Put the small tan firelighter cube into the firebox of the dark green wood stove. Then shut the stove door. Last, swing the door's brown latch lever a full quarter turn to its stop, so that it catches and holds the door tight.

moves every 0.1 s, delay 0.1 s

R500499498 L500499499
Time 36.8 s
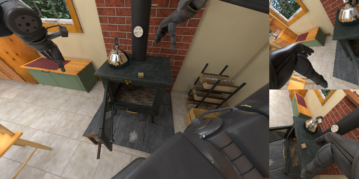C545 R534533352500600500446500584080t513490603i518589604m503590605r489590602l476588586e601509285 L424550337500600500554500416081t513510603i518411604m503410605r489410602l476412586e411506245

R502500500
R508502506501499501500
R520508516502496503500
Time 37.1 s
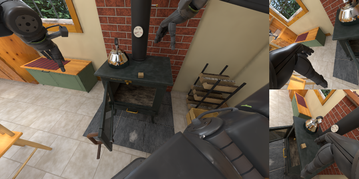C545 R534534352500600500446500584080t513490603i518589604m503590605r489590602l476588586e602510286 L424549337500600500554500416081t513510603i518411604m503410605r489410602l476412586e411506245

R532518528504493504500e519537512
R540533540505489505500
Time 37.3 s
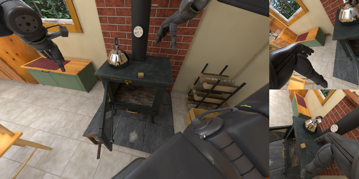C544 R537535355498600501444498583080t513490603i518589604m503590605r489590602l476588586e605516287 L424550337500600500554500416081t513510603i518411604m503410605r489410602l476412586e412506245

R539552549506485504500e518566527
R526570554508480502500e510577537
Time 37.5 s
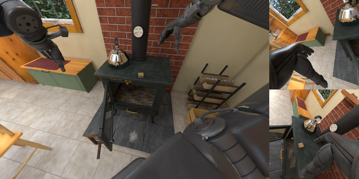C545 R542539360495600503440495580080t513490603i518589604m503590605r489590602l476588586e607520289 L424550337500600500554500416081t513510603i518411604m503410605r489410602l476412586e411506245

R504585555509474498500e496581548
R477592553511468494500
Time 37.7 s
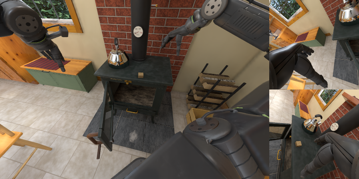C545 R548549369492599506433490573080t513490603i518589604m503590605r489590602l476588586e609532294 L424549337500600500554500416081t513510603i518411604m503410605r489410602l476412586e411506245

R451590547513463490500e464569559 L499500498e500501501
R432580538515461487500e453556558
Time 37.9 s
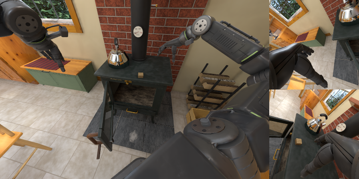C545 R547563379492599510421488561080t513490603i518589604m503590605r489590602l476588586e607545302 L424549337500600500554500416081t513510603i518411604m503410605r489410602l476412586e411506245

R422564528517462486500e447540553
R424547519517465486500e448526544
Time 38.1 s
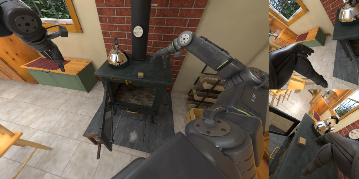C545 R535581387496598518407490536080t513490603i518589604m503590605r489590602l476588586e596559316 L424550336500600500554500416081t513510603i518411604m503410605r489410602l476412586e411506244

R436531512516472488500e456516533
R456518506512480492500e470507521
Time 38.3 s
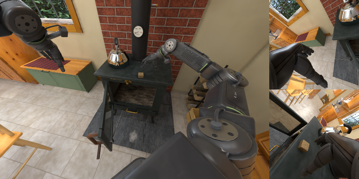C545 R522588391500597526402495517080t513490603i518589604m503590605r489590602l476588586e589562322 L424550336500600500554500416081t513510603i518411604m503410605r489410602l476412586e411506244

R475508502e483504511
hold
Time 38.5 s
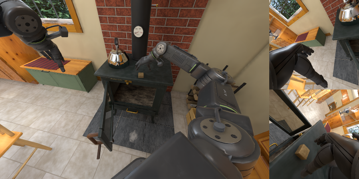C545 R517591392501595531400498507080t513490603i518589604m503590605r489590602l476588586e587563324 L424550336500600500554500416081t513510603i518411604m503410605r489410602l476412586e411506244

hold
hold
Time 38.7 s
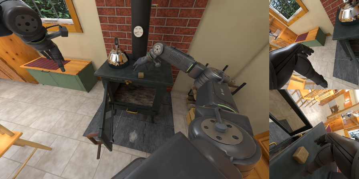C545 R514592392501594534400499504080t513490603i518589604m503590605r489590602l476588586e585563325 L424549336500600500554500416081t513510603i518411604m503410605r489410602l476412586e411506244

R500499499
hold
R500503499t500505501i500495501m500495500r500495500l500497502
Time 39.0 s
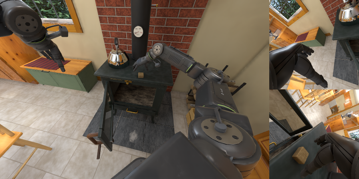C545 R514592393501594534400499503080t513490603i518589604m503590605r489590602l476588586e585563325 L424549336500600499554500416081t513510603i518411604m503410605r489410602l476412586e411506244

R500512499
R500521500500500499500i500494501m500495500r500495500l500497502
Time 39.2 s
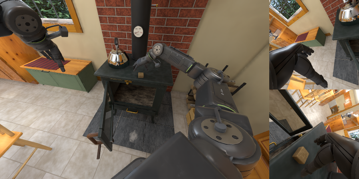C545 R514593393501594534400499503079t513493604i518585605m503586605r490586602l476586587e585563325 L424549336500600500554500416081t513510603i518411604m503410605r489410602l476412586e411506244

R500527500t500506500i500495500m500495500r500495500l500496502
R500527500t500506500i500495500m500495500r500495500
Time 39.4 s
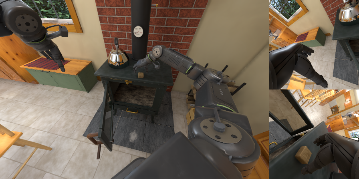C545 R514596393501594534400500503076t513495604i518583606m503584605r490584602l476585588e585564324 L424549336500600500554500416081t513510603i518411604m503410605r489410602l476412586e411506244

R500523499t500505500i500496500m500495500r500495500l500497502
R500516499t500505500i500496500m500495500r500495500
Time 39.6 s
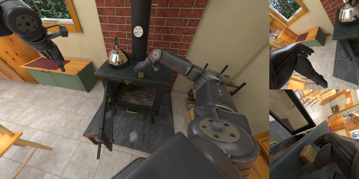C545 R514601393501594534400500503068t513499604i518579605m503581605r490581602l476582589e585565324 L424550336500600499554500416081t513510603i518411604m503410605r489410602l476412586e411506244

R500509499t500506500i500496500m500495500r500495500l501497501
Rt500506500i500496500m500495500r500495500l500495502
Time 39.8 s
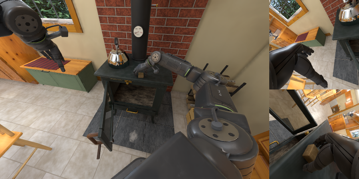C545 R514604393501594534400500503061t513503604i518576605m503577605r490577602l477579590e585566324 L424549336500600499554500416081t513510603i518411604m503410605r489410602l476412586e411506244

Rt500505500i500496500m500495500r500495500l500494501
Rt500505500i500495500m500495500r500495500l500495501
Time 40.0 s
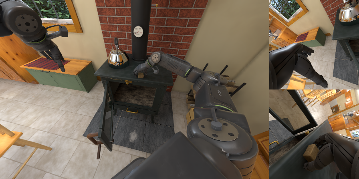C545 R514604393501594534400500503056t513506604i517576605m503574605r490574602l477575592e585567324 L424549336500600500554500416081t513510603i518411604m503410605r489410602l476412586e411506244

Rt500505500m500495500r500495500l500496500
Rt500504500i500495500m500495500r500495500l499499499
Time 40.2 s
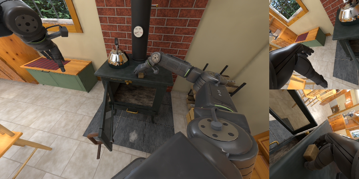C545 R514604393501594534400500503050t513509604i517574605m503571605r490570602l478569593e585567324 L424550336500600500554500416081t513510603i518411604m503410605r489410602l476412586e411506244

Rt500504500i501495500m500495500r500495500l499502499
Rt500504500i501495500m500495500r500495500l499503498
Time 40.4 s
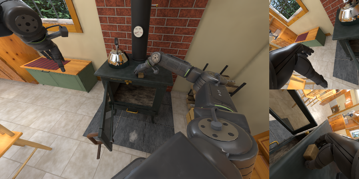C545 R514604393501594534400500503046t513511604i517573605m504568605r490567602l477568594e585567324 L424550337500600500554500416081t513510603i518411604m503410605r489410602l476412586e411506245

Rt500504500i501494500m500495500r500495500l499503498
Rt500504500m500495500r500495500l499503498
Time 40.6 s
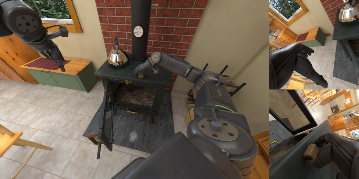C545 R514604393501594534400500503042t513513604i517572605m504565605r490564602l477568593e585567324 L424550337500600500554500416081t513510603i518411604m503410605r489410602l476412586e411506245

Rt500499500i500494500m500495500r500495500l499507498
Ri500494500m500501500r500500499
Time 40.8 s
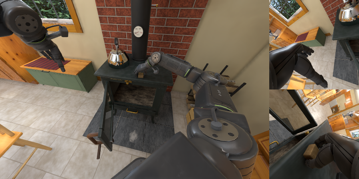C545 R514604393501594534400500503041t513513605i517570605m503563606r490562602l477569593e585567324 L424550337500600500554500416081t513510603i518411604m503410605r489410602l476412586e411506245

Rm500501500r500501500
Ri501495500
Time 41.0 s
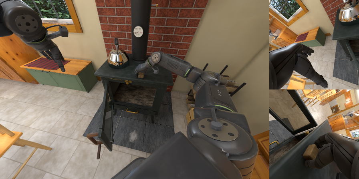C545 R514604393501594534400500503041t513512605i517568605m503564606r490563602l477572593e585567324 L424549337500600500554500416081t513510603i518411604m503410605r489410602l476412586e411506245

Ri501495500
hold
Ri500495500
hold
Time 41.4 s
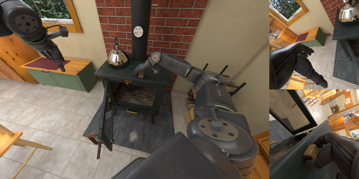C545 R514604393501594534400500503039t513512604i517564605m503564606r490563602l477572593e585567324 L424549337500600500554500416081t513510603i518411604m503410605r489410602l476412586e411506245

Ri500495500
hold
Ri501495500
hold
Ri501495500l500503499
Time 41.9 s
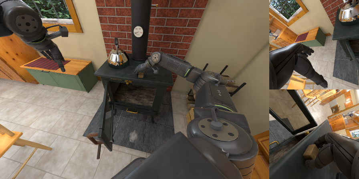C545 R514604393501594534400500503039t513512604i517564605m503564606r490563602l477572592e585567324 L424549337500600500554500416081t513510603i518411604m503410605r489410602l476412586e411506245

R500492498t500505499i500498499m500498499r500499500
R501482497500501500500t500513498i500494499m500496499r500498500
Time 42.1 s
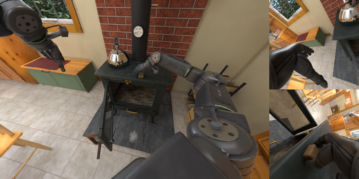C545 R514604393501594534400500503039t513512604i518563606m503564606r490563602l477573592e585566324 L424550337500600500554500416081t513510603i518411604m503410605r489410602l476412586e411506245

R503473489499504504500t501517498i500493499m500495499
R506470479498508508500t501512498i500493499m500497499r500498499
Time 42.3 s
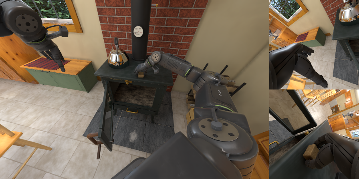C545 R514601393501594534400500504036t513514604i518563605m503563605r490563602l477573592e586565323 L424550336500600499554500416081t513510603i518411604m503410605r489410602l476412586e411506244

R509477469497512511500t500512498i500492499m500496499r500497499
R511488463496514514500t500513498i500491499m500495499
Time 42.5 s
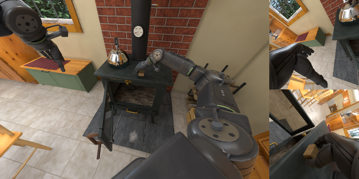C545 R515596389498594533401495509036t514515604i518563605m503563605r490562602l477573592e591563320 L424549336500600499554500416081t513510603i518411604m503410605r489410602l476412586e411506244

R512496460495515515500t500516497i499490498m500495499r500498500
R512500459494515516500t500518497i499490498m500495499
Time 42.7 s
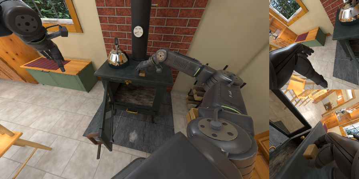C545 R516595385495595532402489515035t513514604i518563605m503562605r490562602l477573592e594562318 L424549336500600499554500416081t513510603i518411604m503410605r489410602l476412586e411506244

R512501459494516516500t500518496l500501500
R512502459494516516500r500498500
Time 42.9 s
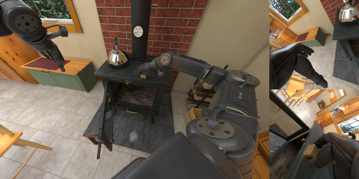C545 R518595379489595530405481524035t513514604i517562605m503562605r489562602l477574592e601558312 L424549336500600499554500416081t513510603i518411604m503410605r489410602l476412586e411506244

R512502460495515515500
R511502463495513514500
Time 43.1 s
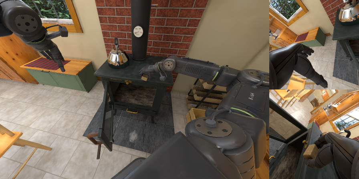C545 R520595371482594528411472536035t513515604i517562605m503562605r489562602l477574592e608550303 L424549336500600499554500416081t513510603i518411604m503410605r489410602l476412586e411506244

R508501470496510511500
R504500479497506508500
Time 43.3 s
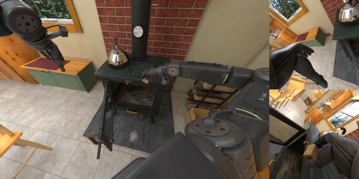C545 R522595366478594528415468542035t513515604i517562605m503562605r489562602l477574592e609548300 L424549337500600499554500416081t513510603i518411604m503410605r489410602l476412586e411506245

R501500487498503505500
Rt500515497r500497499
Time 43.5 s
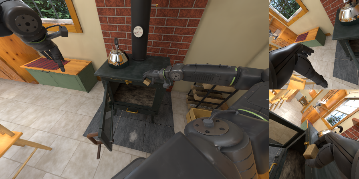C545 R523595362474593527419464546035t513515604i517562605m503562605r489562602l477574592e611544296 L424549337500600499554500416081t513510603i518411604m503410605r489410602l476412586e411506245

Rt500512498i500493499m501496499
Rr500498500
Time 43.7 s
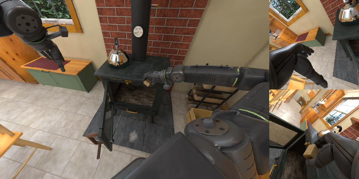C545 R523596361473592527420463547035t513515604i517562605m503562605r489562602l477574592e611544296 L424550337500600499554500416081t513510603i518411604m503410605r489410602l476412586e411506245

hold
hold
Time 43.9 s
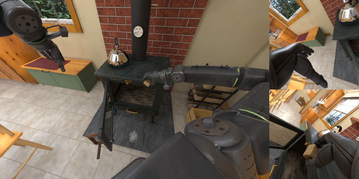C545 R523596361473592527420463547035t513514604i517562605m504562605r489562602l477574592e611544296 L424550337500600499554500416081t513510603i518411604m503410605r489410602l476412586e411506245

hold
hold
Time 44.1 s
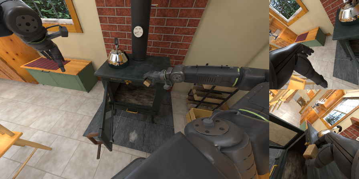C545 R523596361473592527420463547035t513514604i517562605m504562605r489562603l477574592e611544296 L424550337500600499554500416081t513510603i518411604m503410605r489410602l476412586e411506245

hold
R500499498
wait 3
R500500499 L500500499
R500504499e500509500 L500505499e500505501
R500511499e500516500 L500512499e500512501
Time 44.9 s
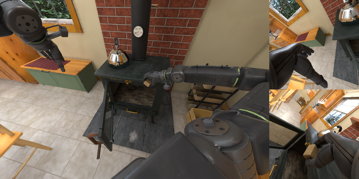C545 R523596361473592527420463547035t513514604i517562605m504562605r489562603l477574592e611544296 L424550337500600500554500416081t513510603i518411604m503410605r489410602l476412586e411506245

R500519499e500522501 L499520498e500520501
R499527499e499526502 L499527498e499526501
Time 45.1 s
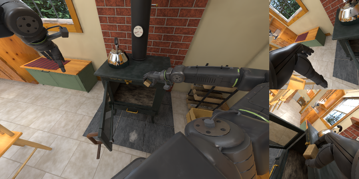C545 R523596361473592527420463547035t513514604i517562605m504562605r489562603l477574592e611545296 L424550337500600500554500416081t513510603i518411604m503410605r489410602l476412586e411506245

R499530499e499528502 L499530498e499528501
R499529499e499529502 L500529499e500528501
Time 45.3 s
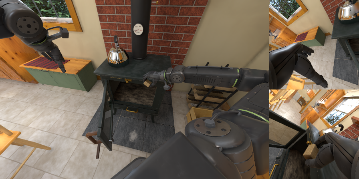C545 R523596361473592527420463547035t513514604i517562605m504562605r489562603l477574592e611545296 L424550337500600499554500416081t513510603i518411604m503410605r489410602l476412586e411506245

R500527499e500528501 L500527499e500528501
R500526498e500528500 L500526499e500528501
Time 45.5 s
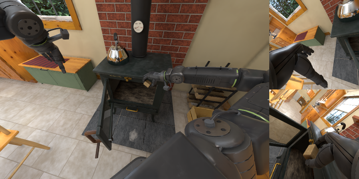C545 R523597361473592526420463547035t513514604i517562605m504562605r489562603l477574592e611545296 L424551337500600499554500416081t513510603i518411604m503410605r489410602l476412586e411507245

R500526498e500527500 L500526498e500528501
R500526499e500528501 L500526498e500528501
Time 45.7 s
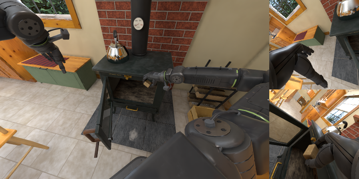C545 R523597361473592526420463547035t513514604i517562605m504562605r489562603l477574592e611546296 L424551337500600500554500416081t513510603i518411604m503410605r489410602l476412586e411508245

R500525499e500528501 L500526499e501527501
R500526499e500528501 L500526499e501527501
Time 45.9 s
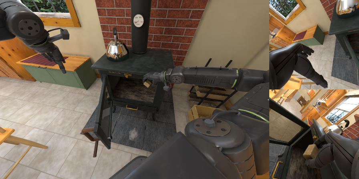C545 R523597361473592527420463547035t513514604i517562605m504562605r489562603l477574592e611546296 L424551337500600500554500416081t513510603i518411604m503410605r489410602l476412586e411508245

R499526499e500527501 L500526499e501527501
R499525499e499527501 L500526499e500527500
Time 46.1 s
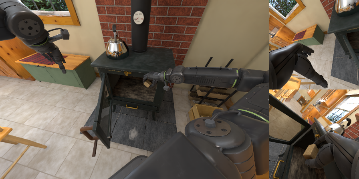C545 R523597361473592526420463547035t513514604i517562605m504562605r489562603l477574592e611546296 L424551337500600499554500416081t513510603i518411604m503410605r489410602l476412586e411508245

R499525499e500527501 L499525499e500527501
R500522499e500526500 L499522498e501526500
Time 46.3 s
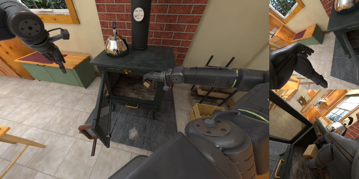C545 R523597361473592527420463547035t513514604i517562605m504562605r489562603l477574592e611545296 L424551337500600500554500416081t513510603i518411604m503410605r489410602l476412586e411507245

R500516499t499512498m499497499r501497499e500522499 L500516498e502522500
hold
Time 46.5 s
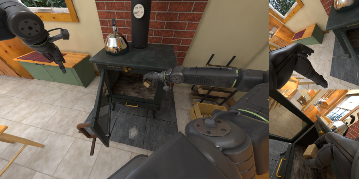C545 R523597361473592527420463547035t513514604i517562605m504562605r489562602l477574592e611546296 L424551337500600499554500416081t513510603i518411604m503410605r489410602l476412586e411507245

L500503499
hold
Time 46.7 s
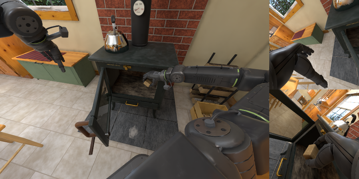C545 R523595361473592527420463547035t513514604i517562605m503562605r490561602l477574592e611544296 L424549337500600500554500416081t513510603i518411604m503410605r489410602l476412586e411506245

hold
R498512500500502499500 L493500493
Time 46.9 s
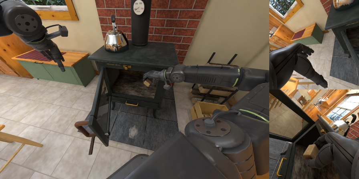C545 R523595361473592527420463547035t513514604i517562605m503562605r490561602l477574592e611544296 L424549337500600500554500416081t513510603i518411604m503410605r489410602l476412586e411506245

R497526502500504498500 L485500485
R495544505499506496500r500499500 L473500475
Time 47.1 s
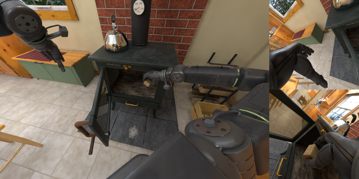C545 R523597361473593527420463548035t513514604i517562605m503562605r490561602l477574592e611546297 L423549336500600500554500416081t513510603i518411604m503410605r489410602l476412586e410506243

R493557507499507494500t499513497i500492498m501496499 L464500468
R492565508499508494500t499515497i500491498r500498500 L461500465e474503464
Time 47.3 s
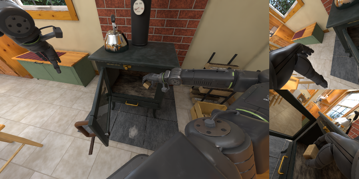C545 R522605362476593527421465551035t513514604i517562605m503562605r490562602l477574592e609550301 L418550332500600500554500416081t513510603i518411604m503410605r489410602l476412586e405507238

R491568508499509493500t500517497m501495499 L462499466e477503464
R492570508499509493500t500518496i500491498m500495499r500497499 L470499472
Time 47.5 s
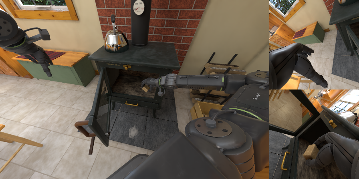C545 R521616364481594527423469555035t512514604i517562605m503562605r490562602l477574592e606555305 L412550326500600500554500416081t513510603i518411604m503410605r489410602l476412586e401507232

R492570509499509493500 L479499480
R493569513499510493500t501518496 L488500488
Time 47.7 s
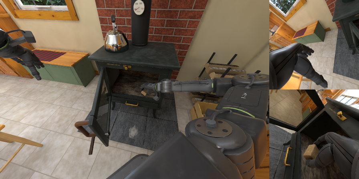C545 R520625365485595527424471558035t512514604i517562605m504562605r490562602l477574592e605558308 L408549323500600500554500416081t513510603i518411604m503410605r489410602l476412586e400507229

R495565518499511492500
R499557529499513490500
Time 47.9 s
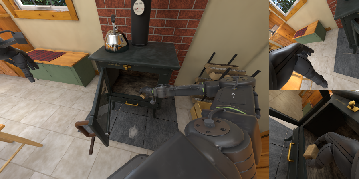C545 R519639368491596526427476563035t512514604i517562605m503562605r490562602l477574592e598567314 L405549320500600500554500416081t513510603i518411604m503410605r489410602l476412586e398508226

R503546539499515489500e464529523
R506533548498516488500
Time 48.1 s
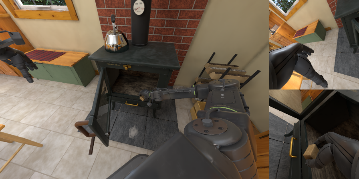C545 R519647371496596526429479567035t513514604i517562605m503562605r490562602l477574592e595570316 L405550320500600500554500416081t513510603i518411604m503410605r489410602l476412586e398508226

R509520553498517488500
R511511556498516488500
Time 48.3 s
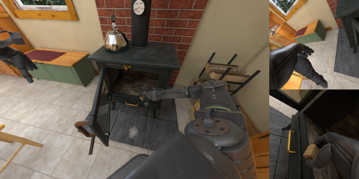C545 R520654381506597524436485575035t513514604i517562605m503562605r490562602l477574592e586575321 L405550320500600500554500416081t513510603i518411604m503410605r489410602l476412586e398508226

R513506557498516488500
R513505557498516489500
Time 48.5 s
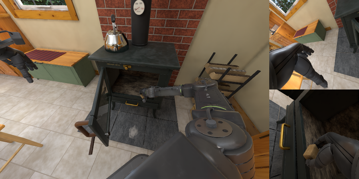C545 R522656387513597522441489580035t513514604i517562605m503562605r490562602l477574592e583576323 L405550320500600500554500416081t513510603i518411604m503410605r489410602l476412586e398508226

R512507554498515489500
R510513544499512491500
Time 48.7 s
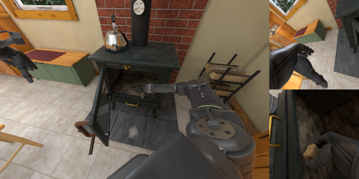C545 R525658399522596519449495586035t513514604i517562605m503562605r490562602l477574592e573579327 L405550320500600500554500416081t513510603i518411604m503410605r489410602l476412586e398508226

R507520533500509493500
R504527519
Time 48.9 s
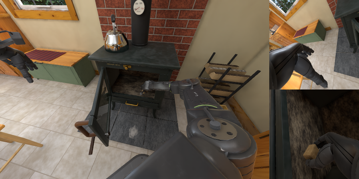C545 R526660405527595516454498589035t513514604i517562605m503562605r490562602l477574592e569580329 L405550320500600500554500416081t513510603i518411604m503410605r489410602l476412586e398508226

R502530509
R501526502
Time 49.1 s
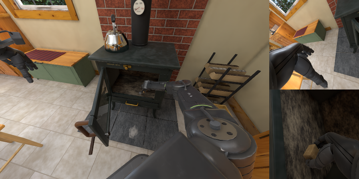C545 R527664409531594515457500590035t513514604i517562605m503562605r490562602l477574592e562583329 L405550320500600500554500416081t513510603i518411604m503410605r489410602l476412586e398508226

R501519500
R500511499
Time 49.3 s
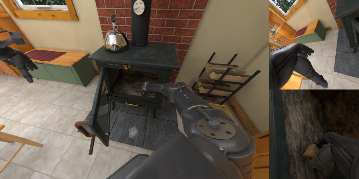C545 R528669410531594515458500591035t513514604i517562605m503562605r490562602l477574592e558586329 L405550320500600500554500416081t513510603i518411604m503410605r489410602l476412586e398508226

Rt501512498i500493499m500496499r500499500
hold
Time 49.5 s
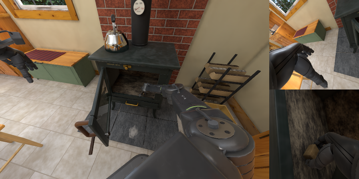C545 R528671410531594515458500591035t513514604i517562605m503562605r490562602l477574592e556588328 L405550320500600500554500416081t513510603i518411604m503410605r489410602l476412586e398508226

Rt501514498i500492499r500498500
Rt501516497
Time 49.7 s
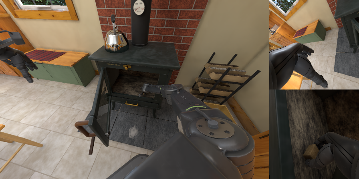C545 R528672410531594515458499591035t513514604i517562605m503562605r490562602l477574592e555588328 L405550320500600500554500416081t513510603i518411604m503410605r489410602l476412586e398508226

Rt501519496i500491498m501495499
Rt500509499i500495500m500498500r500499500
Rt500499500i500501500m499500500r500501500
Rm500501500l500501500
Rt500499500i500502500m500502500r500502500l500502499
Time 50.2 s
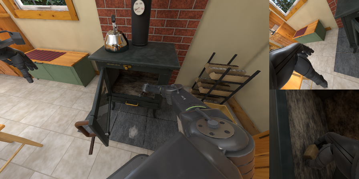C545 R528672410531594516458499591036t513513604i517562605m503562605r490562602l477574592e555588329 L405550320500600500554500416081t513510603i518411604m503410605r489410602l476412586e398508226

Rt500499500i500503500m500503500r500503500l500503499
Rt500498500i500504500m500503500r500504500l500504499
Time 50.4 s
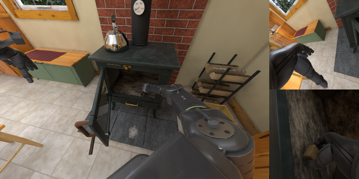C545 R528672410531594516458499591039t513511604i517562605m503564605r490564602l477575592e555588328 L405550320500600500554500416081t513510603i518411604m503410605r489410602l476412586e398508226

R501500499t500492500i501512500m500509500r500510500l500506497
Ri501514500m500509500r500509500l499506497
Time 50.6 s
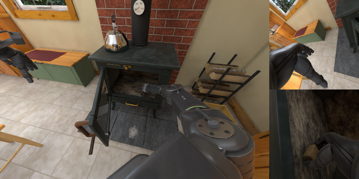C545 R528672410531594516457499591042t513510604i517564605m503566605r490566602l477577591e555588328 L405550320500600500554500416081t513510603i518411604m503410605r489410602l476412586e398508226

Rt500496500i501514500
Ri501509500l499503499
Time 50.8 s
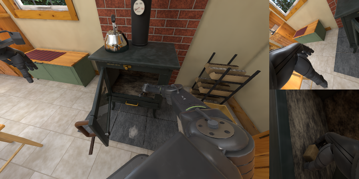C545 R528672410531594515458499591057t513504604i517575605m503573605r490573602l477579590e555588328 L405550320500600500554500416081t513510603i518411604m503410605r489410602l476412586e398508226

Rr500501500l500501500
Ri502502500l500499500
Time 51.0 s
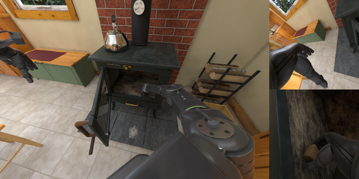C545 R528672410531594515458499591059t513505604i518579605m503574605r490574602l477579590e555588328 L405550320500600500554500416081t513510603i518411604m503410605r489410602l476412586e398508226

Ri501500500l500497501
Ri501498500l500497501
Ri501497500
Ri501496500
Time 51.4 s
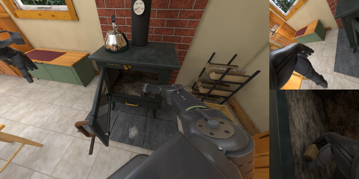C545 R528672410531594515458499591059t513505604i518578605m503574605r490574602l477576591e555588328 L405550320500600500554500416081t513510603i518411604m503410605r489410602l476412586e398508226

R500498499t500503500i500496500m501497500r500497500l500495501
R500487499t500505500i500493501m501495500r500495500l500493501
R499474498499500500500t500505500i500493501m500495500r500495500
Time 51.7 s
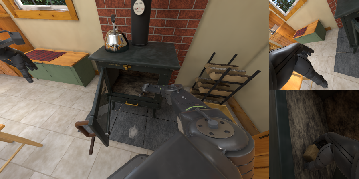C545 R528671410531594515458499591054t513507604i518575605m504571605r490571602l477572592e556588328 L405550320500600499554500416081t513510603i518411604m503410605r489410602l476412586e398508226

R495461492498498501500t500505500i500494500m500495500r500495500l500495500e528474505
R489455483497495503500t500504500i500496500m500495500r500495500l500496500e534470503
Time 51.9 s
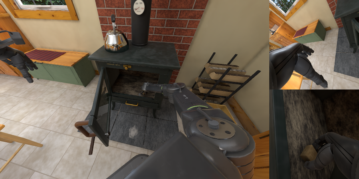C545 R527665409531594515457500590047t513510604i518571606m503568605r490568602l477569592e560584329 L405550320500600499554500416081t513510603i518411604m503410605r489410602l476412586e398508226

R479463468495490506500t500504500i500495500m500495500r500495500l500496500e536473499
R470475455493485509500t500504500i500495500m500495500r500495500l500496500e533480496
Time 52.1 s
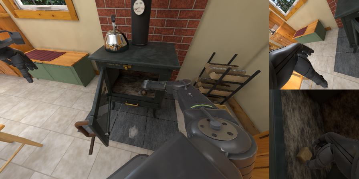C545 R525660407529595515455500589043t513512604i518569605m504566605r490566602l477567592e563582330 L405550320500600499554500416081t513510603i518411604m503410605r489410602l476412586e398508226

R463486446492482511500t500504500i500495500m500495500r500495500l500496500
R460490443491480512500t500504500i500495500m500495500r500495500l500496500
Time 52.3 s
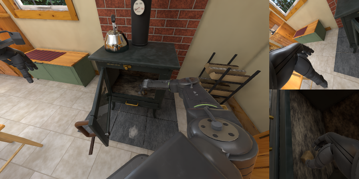C545 R518656397521597513445501583036t513514604i518565605m503562605r490562602l477564592e572577328 L405550320500600499554500416081t513510603i518411604m503410605r489410602l476412586e398508226

R458490442490480513500t500504500i500495500m500495500r500495500l500496500
R458487442491480512500t500504500i500495500m500495500r500495500l500496500
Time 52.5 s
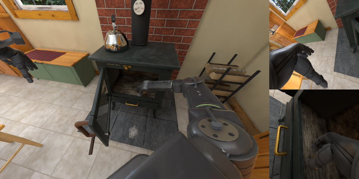C545 R513655390515598511438501578032t513516604i518562605m503560605r490560602l477562592e574576328 L405549320500600499554500416081t513510603i518411604m503410605r489410602l476412586e398508226

R458481443492481511500t500504500i500495500m500495500r500495500l500495500
R460474446493483509500t500504500i500495500m500495500r500495500l500495500
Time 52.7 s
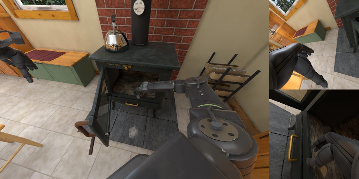C545 R504652379506600507428500569025t513519605i518558605m503556605r490556602l477558592e577575327 L405549320500600499554500416081t513510603i518411604m503410605r489410602l476412586e398508226

R461465450494485507500t500504500i500495500m500495500r500495500l500495500e505487501
R463457454496487506500t500505500i500494500m500495500r500494500l500495500e502485503
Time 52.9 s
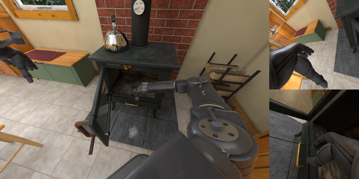C545 R498647370502600504422498563020t513521605i518555605m504553605r490553602l477555592e578573326 L405549320500600499554500416081t513510603i518411604m503410605r489410602l476412586e398508226

R465450458497489504500t500505500i500494500m500495500r500494500l500494500
R467446462499490503500t500505500i500494500m500495500r500494500l500494500
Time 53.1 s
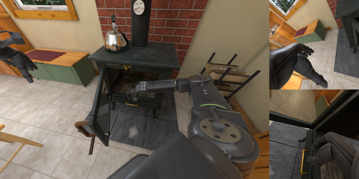C545 R492639363499600503418497557013t513524605i518552606m504549605r490549602l477552592e579570327 L405550320500600499554500416081t513510603i518411604m503410605r489410602l476412586e398508226

R468443464499491502500t500505500i500494500m500495500r500494500l500494500
R469442465500492501500t500505500i500494500m500494500r500495500l500494500
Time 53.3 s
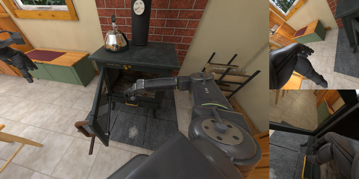C545 R488633359498600503416497554009t513526605i518549606m504547606r490546603l477549592e579569327 L405550320500600499554500416081t513510603i518411604m503410605r489410602l476412586e398508226

R469441465500492501500t500505500i500494500
R469441466500492501500t500505500
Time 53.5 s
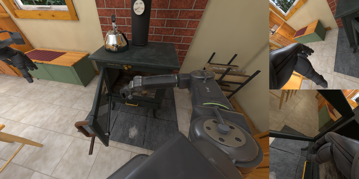C545 R482621352497600503413496550001t513530605i518545606m503543606r490543603l476544592e577566329 L405550320500600499554500416081t513510603i518411604m503410605r489410602l476412586e398508226

R469441467500492501500t500505500e479482511
R468441469500493500500t499505500e475478513
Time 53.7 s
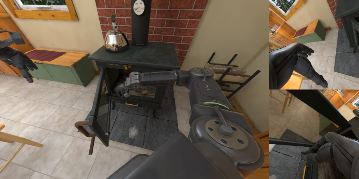C545 R477612347496600503411495546000t513533605i518543606m504542606r490542602l477544592e574563331 L405550320500600499554500416081t513510603i518411604m503410605r489410602l476412586e398508226

R467440473500494500500t500505498i499496498m500498499
R465440477500495500500t501509497i499494498
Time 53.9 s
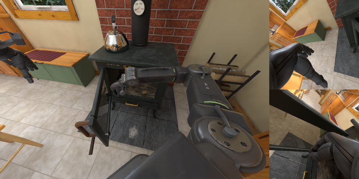C545 R471602342496600503410495543000t512534605i518543606m503542605r490542602l477544592e570560333 L405550320500600499554500416081t513510603i518411604m503410605r489410602l476412586e398508226

R462440483500496501500t501509497i499494498m500497499
R458443487500497501500t501504499i500497499m500499500
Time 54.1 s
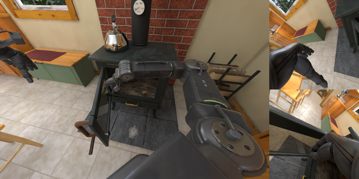C545 R467594340496600503409495541000t512535604i518543606m503541605r490542602l477544592e567558334 L405550320500600499554500416081t513510603i518411604m503410605r489410602l476412586e398508226

R451455490
R443470490t501502499i500498499
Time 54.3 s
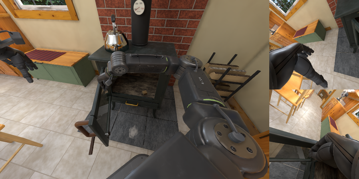C545 R458583337495600502408495539000t512535605i518542605m503541605r490542602l477544592e555552337 L405549320500600500554500416081t513510603i518411604m503410605r489410602l476412586e398508226

R438486490m500500499e434488502
R438499491
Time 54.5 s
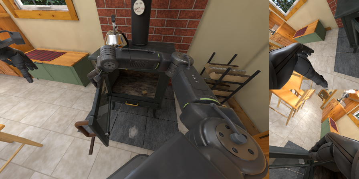C545 R448580336496600502408495539000t512533605i518541605m503541605r490542602l477544592e545550337 L405549320500600500554500416081t513510603i518411604m503410605r489410602l476412586e398508226

R450517493
R467533495t501505498m500499500
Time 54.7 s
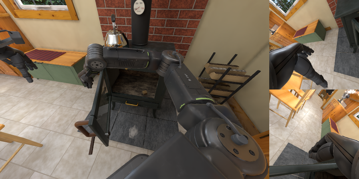C545 R438581335496600502408496539000t512533605i518540605m503541605r490542602l477544592e536549337 L405549320500600500554500416081t513510603i518411604m503410605r489410602l476412586e399508226

R488542497
R506543500
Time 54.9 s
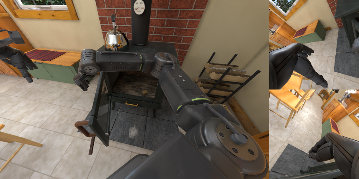C545 R435588334496600502408495539000t512533604i518541605m503541605r490542602l477544592e533553337 L405549320500600500554500416081t513510603i518411604m503410605r489410602l476412586e399508226

R523532502
R537518503
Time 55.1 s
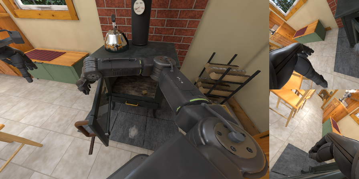C545 R437594334495600502408495539000t512533604i518540605m503541605r490542602l477544592e536556337 L405549320500600500554500416081t513510603i518411604m503410605r489410602l476412586e399508226

R551507506501501501500
R561501509502503502500e562500498
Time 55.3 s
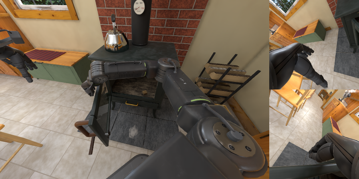C545 R444595335494600503408494539000t513536604i518542605m503541605r490542602l477544592e543558337 L405549320500600500554500416081t513510603i518411604m503410605r489410602l476412586e399508226

R568501514504506503500t500502499e570500493
R569500517506509506500t501506498i500497499e573502487
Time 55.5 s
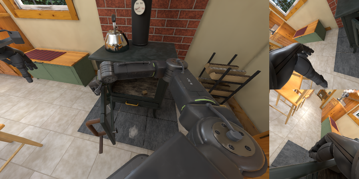C545 R455596337493600505409492541000t512534604i518541605m503541605r490542602l477546593e554558337 L405550320500600500554500416081t513510603i518411604m503410605r489410602l476412586e399508226

R566499521509512508500t502513495i499494498m500497499e572502482
R562499524511515510500t502518493i499492497m501496498l500497499
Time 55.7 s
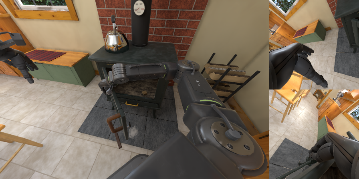C545 R463597340490599509412487545000t512534604i518541605m503541605r490542602l477545592e560559336 L405550320500600500554500416081t513510603i518411604m503410605r489410602l476412586e398508226

R555498527512517511500
R549499529512517511500t503516493i499491496
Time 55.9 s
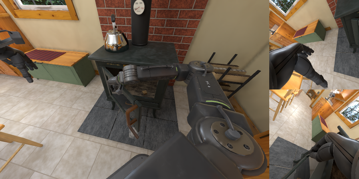C545 R473595344485598516417479551000t511537603i518541605m504540605r490542602l478544592e572558332 L405549320500600500554500416081t513510603i518411604m503410605r489410602l476412586e398508226

R543499529512518511500t503512495i498493497m500497498
R538500530513518511500t502511496i498494497
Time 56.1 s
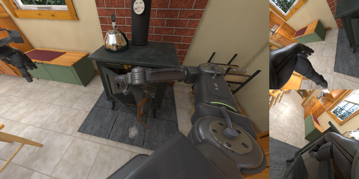C545 R480595350481595524424470557000t512538603i519541605m504541605r490542602l477543592e581559328 L405549320500600500554500416081t513510603i518411604m503410605r489410602l476412586e398508226

R533499530513518512500t501506497i499495498m499498498
R530500531514518512500t501501499i500498499m499500499l499501500
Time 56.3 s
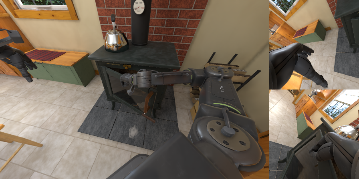C545 R488595356477591535435459564000t512538603i518542605m503541605r490542602l478543592e589560323 L405549320500600500554500416081t513510603i518411604m503410605r489410602l476412586e398508226

R527500532514518512500
R524500533514518511500m500499500
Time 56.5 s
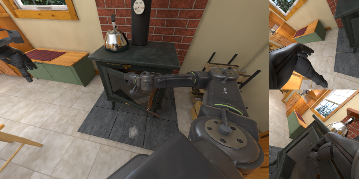C545 R491595361475587542442452566000t512537603i518543605m503542605r490542602l478543591e591561321 L405549320500600500554500416081t513510603i518411604m503410605r489410602l476412586e398508226

R521500533513517511500t501502499l499500500
R519500533513517511500m501499500
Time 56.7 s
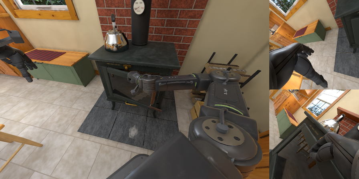C545 R496595368475581553455441567000t512536603i518543605m503542605r490542602l478544592e593562320 L405549320500600500554500416081t513510603i518411604m503410605r489410602l476412586e398508226

R515500529511515510500e497506502
R512500525509512508500t501502500e495505503
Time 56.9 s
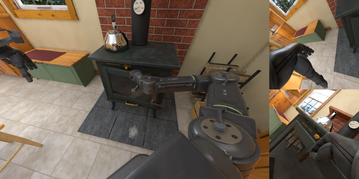C545 R499595374475575561465435567000t512536603i518543605m503541605r490542602l477543591e592564320 L405549320500600500554500416081t513510603i518411604m503410605r489410602l476412586e398508226

R508500521507509507500e493504504
R506500518506508505500
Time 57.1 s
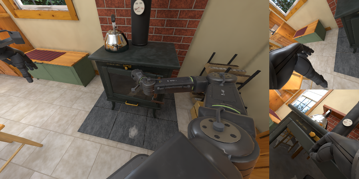C545 R500595377476573564470431566000t512536603i518543605m504541605r490542602l477543591e592565320 L405549320500600500554500416081t513510603i518411604m503410605r489410602l476412586e398508226

R505500515505507504500
R505500512504506503500
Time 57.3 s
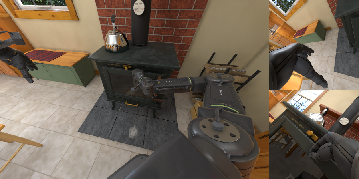C545 R501595380476570568475428565000t512536604i518543605m504542605r490542602l477543591e591566320 L405550320500600500554500416081t513510603i518411604m503410605r489410602l476412586e398508226

R503499507503503502500
hold
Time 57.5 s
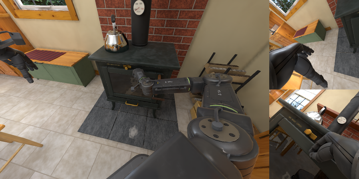C545 R502595382477568570478427564000t512536604i518543605m504542605r490540602l477543591e590566321 L405550320500600500554500416081t513510603i518411604m503410605r489410602l476412586e398508226

hold
hold
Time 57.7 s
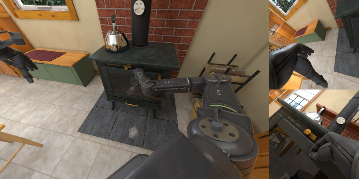C544 R502595382477567571479426563000t512536604i518543605m504542605r490539601l477543591e590567321 L405550320500600500554500416081t513510603i518411604m503410605r489410602l476412586e398508227

R508507494
R516515484500499500500
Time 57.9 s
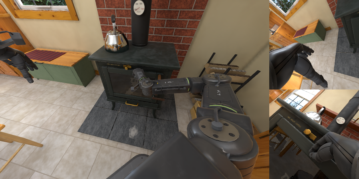C544 R502595382477567571479426563000t512536604i518543605m504542605r490539601l477543591e590567321 L405550320500600500554500416081t513510603i518411604m503410605r489410602l476412586e398508227

R525526472499498500500
R532533461499497500500
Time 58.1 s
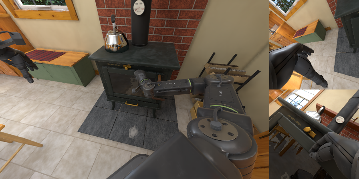C545 R506600378477567571478426563000t512536604i518543605m504542605r490542602l477543591e593566318 L405550320500600499554500416081t513510603i518411604m503410605r489410602l476412586e398508226

R536537455499497500500
R538539453499497500500
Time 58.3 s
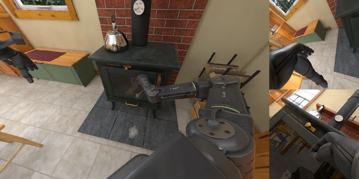C545 R512606371476567570477426563000t512536604i518543605m504542605r490542602l477543591e597566315 L405550320500600500554500416081t513510603i518411604m503410605r489410602l476412586e398508226

R541539454499497500500
R544539455498496499500
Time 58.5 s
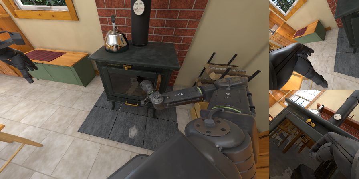C545 R516611366475567570477426563000t512536604i518543605m504542605r490542602l477543591e599565313 L405550320500600500554500416081t513510603i518411604m503410605r489410602l476412586e398508226

R549536458498496499500i500498500
R553534463498495499500
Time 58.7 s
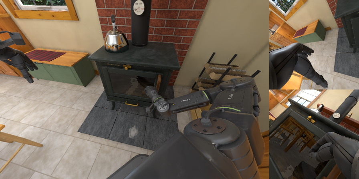C545 R526618357473568568475427563000t512536604i518543606m504542605r490542602l477543591e605562307 L405550320500600500554500416081t513510603i518411604m503410605r489410602l476412586e398508226

R557530473498495499500
R560527486498494499500t500502499
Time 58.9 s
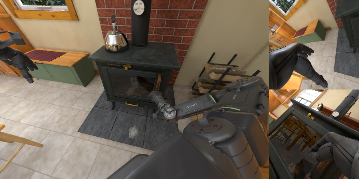C545 R534624352472569567473427563000t512536604i518543606m504542605r490542602l477543591e607558304 L405550320500600500554500416081t513510603i518411604m503410605r489410602l476412586e398508227

R557523504498495499500
R551520520498496499500
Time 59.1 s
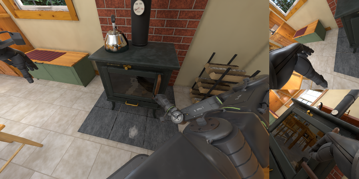C544 R544628352469569565470428563000t512536603i518543606m504542605r490542602l477543591e609555302 L405550320500600500554500416081t513510603i518411604m503410605r489410602l476412586e398508227

R543520530498497499500
R534522532499498499500
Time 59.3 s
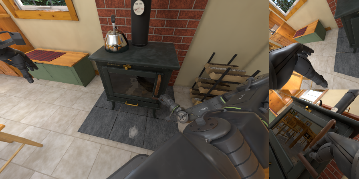C544 R551631356468570564469429563000t512536603i518543606m504542605r490542602l477543591e609554301 L405550320500600500554500416081t513510603i518411604m503410605r489410602l476412586e398508227

R522527525
R510532515i500497499
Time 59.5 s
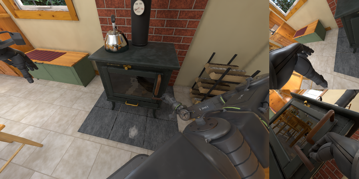C545 R555634360468570563468429563000t512536603i518543606m504542605r490542602l477543591e609554301 L405550320500600500554500416081t513510603i518411604m503410605r489410602l476412586e398508227

R502535508500500500500
R496536505t501504498i499496498m500498499
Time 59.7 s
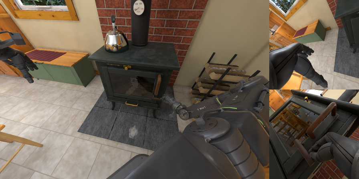C544 R557641363467570563468429562000t512537603i519543606m504542605r490542602l477543591e607561304 L405550320500600500554500416081t513510603i518411604m503410605r489410602l476412586e398508227

R491536506t501510496i499493497m500496498
R485535506t502514494i499490496m500495498e482533514
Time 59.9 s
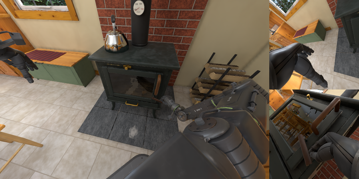C544 R556647364467570563468429562000t512538602i518543606m503541605r490542602l477543591e605566306 L405550320500600500554500416081t513510603i518411604m503410605r489410602l476412586e398508227

R479531506t501509496i499491496m500494498r500496500e480530515
R474527505t500499501i499495499m500497500
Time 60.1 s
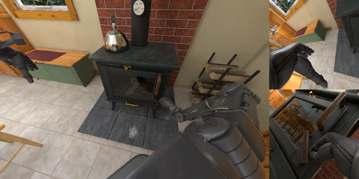C544 R553653365467570563468429562000t512540602i520542606m503541605r489541603l477543591e601571309 L405550320500600500554500416081t513510603i518411604m503410605r489410602l476412586e398508227

R474520504t500498501i498498500m501500500r500501500
R476514503t500499500
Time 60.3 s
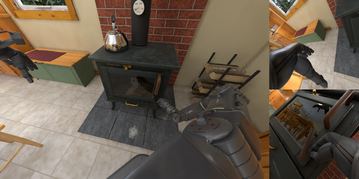C545 R550656366467570563468429563000t512537603i519542605m503540606r490539603l477543591e600573310 L405550320500600500554500416081t513510603i518411604m503410605r489410602l476412586e398508227

R479507503
R483503502r500501500
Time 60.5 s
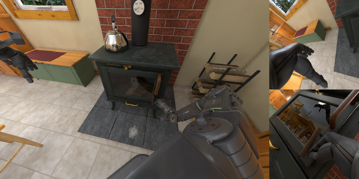C545 R547658366468570563468429563000t512536603i518542605m504541606r490542603l477543591e597576311 L405550320500600500554500416081t513510603i518411604m503410605r489410602l476412586e398508226

R488501501m500499499
hold
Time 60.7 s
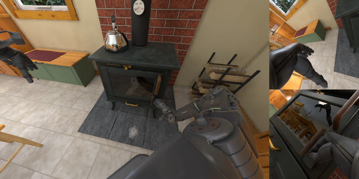C544 R544659367468570563468429563000t511535603i518540605m504541605r490542602l477543591e596578312 L405550320500600500554500416081t513510603i518411604m503410605r489410602l476412586e398508226

Ri501502500
R494500499t501502499
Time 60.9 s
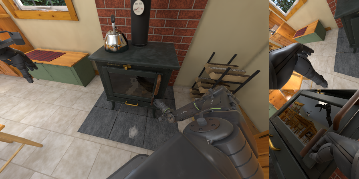C544 R544658367468570563468429563000t511534603i518539604m504541605r490542602l477543591e596578312 L405550320500600500554500416081t513510603i518411604m503410605r489410602l476412586e398508227

Rt500502499 L499500500
Rt500502499
R499499494t500497500i502508502m499504501r499504501l499504501
R506498487t500479503i503524505m499519504r498521504l496518503
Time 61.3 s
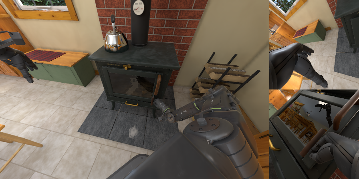C544 R544658367468570563468429563000t511534603i518539604m504541605r489542603l477543591e596578312 L405550320500600499554500416081t513510603i518411604m503410605r489410602l476412586e398508227

R514495476499498500500t499460501i505544502m499541502r498540502l497536498
R521489464499495499500t501461499i503544499m501542499r499540498l500535494 L500499498
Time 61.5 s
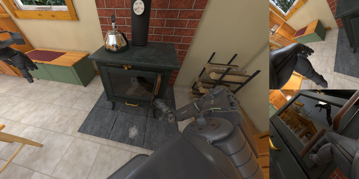C545 R546659365468571563468429563014t510523605i519547607m503553608r488555606l474555594e597577311 L405550320500600499554500416081t513510603i518411604m503410605r489410602l476412586e398508226

R523485455498492499500t501472497i502539494r502526496l502521494
R521482449497488498500i499527491m501513497r502512497l502510496
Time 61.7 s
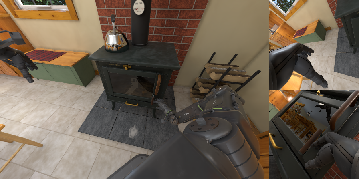C545 R549657359467571561466430563072t511496605i520578607m503582607r487583604l474580590e601573309 L405550320500600500554500416081t513510603i518411604m503410605r489410602l476412586e398508226

R517483452497487498500t501495499i498511496l502504498 L500500498
R512486462498489499500t501499500i498501499l501504498
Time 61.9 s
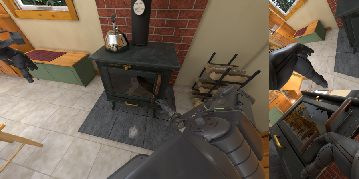C545 R552655353465573559462431562080t511489603i520590604m504588606r489588603l475584588e603571307 L405550320500600500554500416081t513510603i518411604m503410605r489410602l476412586e398508227

R508491475499492500500i499497501
R504494487499496500500 L499499499
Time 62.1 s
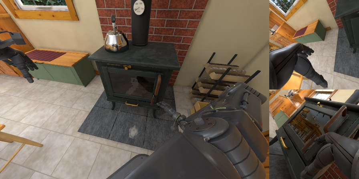C544 R554652345461574555457433560080t512488603i518590604m504590605r489590603l476586587e606565305 L405550320500600500554500416081t513510603i518411604m503410605r489410602l476412586e398508227

hold
Rt500501501i500502500
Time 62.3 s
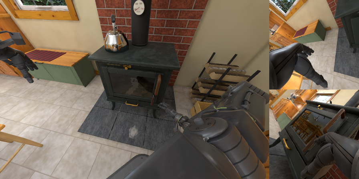C545 R555652343460574554455433559080t512488603i518587605m504590605r489590603l476588586e606565304 L405550320500600500554500416081t513510603i518411604m503410605r489410602l476412586e398508227

R500499499 L500500499
hold
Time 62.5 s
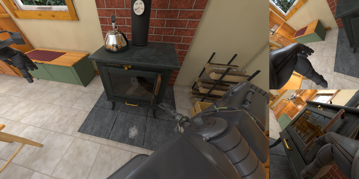C545 R555652343460574553455433559080t512488603i518588605m504590605r489590603l476588586e606564304 L405550320500600499554500416081t513510603i518411604m503410605r489410602l476412586e398508227

hold
R500499499
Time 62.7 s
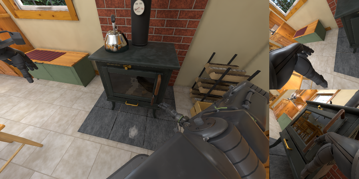C545 R555652343460574553455433559080t512489603i518589604m504590605r489590603l476588586e606565304 L405550320500600500554500416081t513510603i518411604m503410605r489410602l476412586e398508227

hold
hold
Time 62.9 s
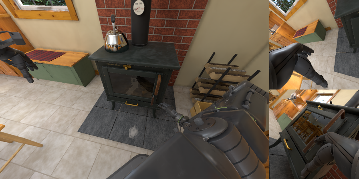C545 R555652343460574553455433559080t512489603i518589604m504590605r489590603l476588586e606565304 L405550320500600500554500416081t513510603i518411604m503410605r489410602l476412586e398508227

hold
hold
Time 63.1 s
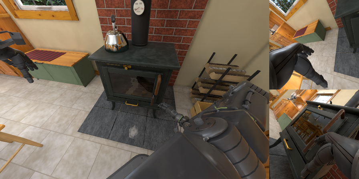C545 R555652343460574553455433559080t512490603i518589604m504590605r489590603l476588586e606564304 L405550320500600499554500416081t513510603i518411604m503410605r489410602l476412586e398508227

hold
hold
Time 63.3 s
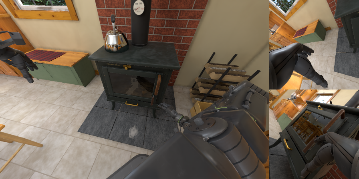C545 R555652343460574553455433559080t512490603i518589604m504590605r489590603l476588586e606564304 L405550320500600499554500416081t513510603i518411604m503410605r489410602l476412586e398508227

done
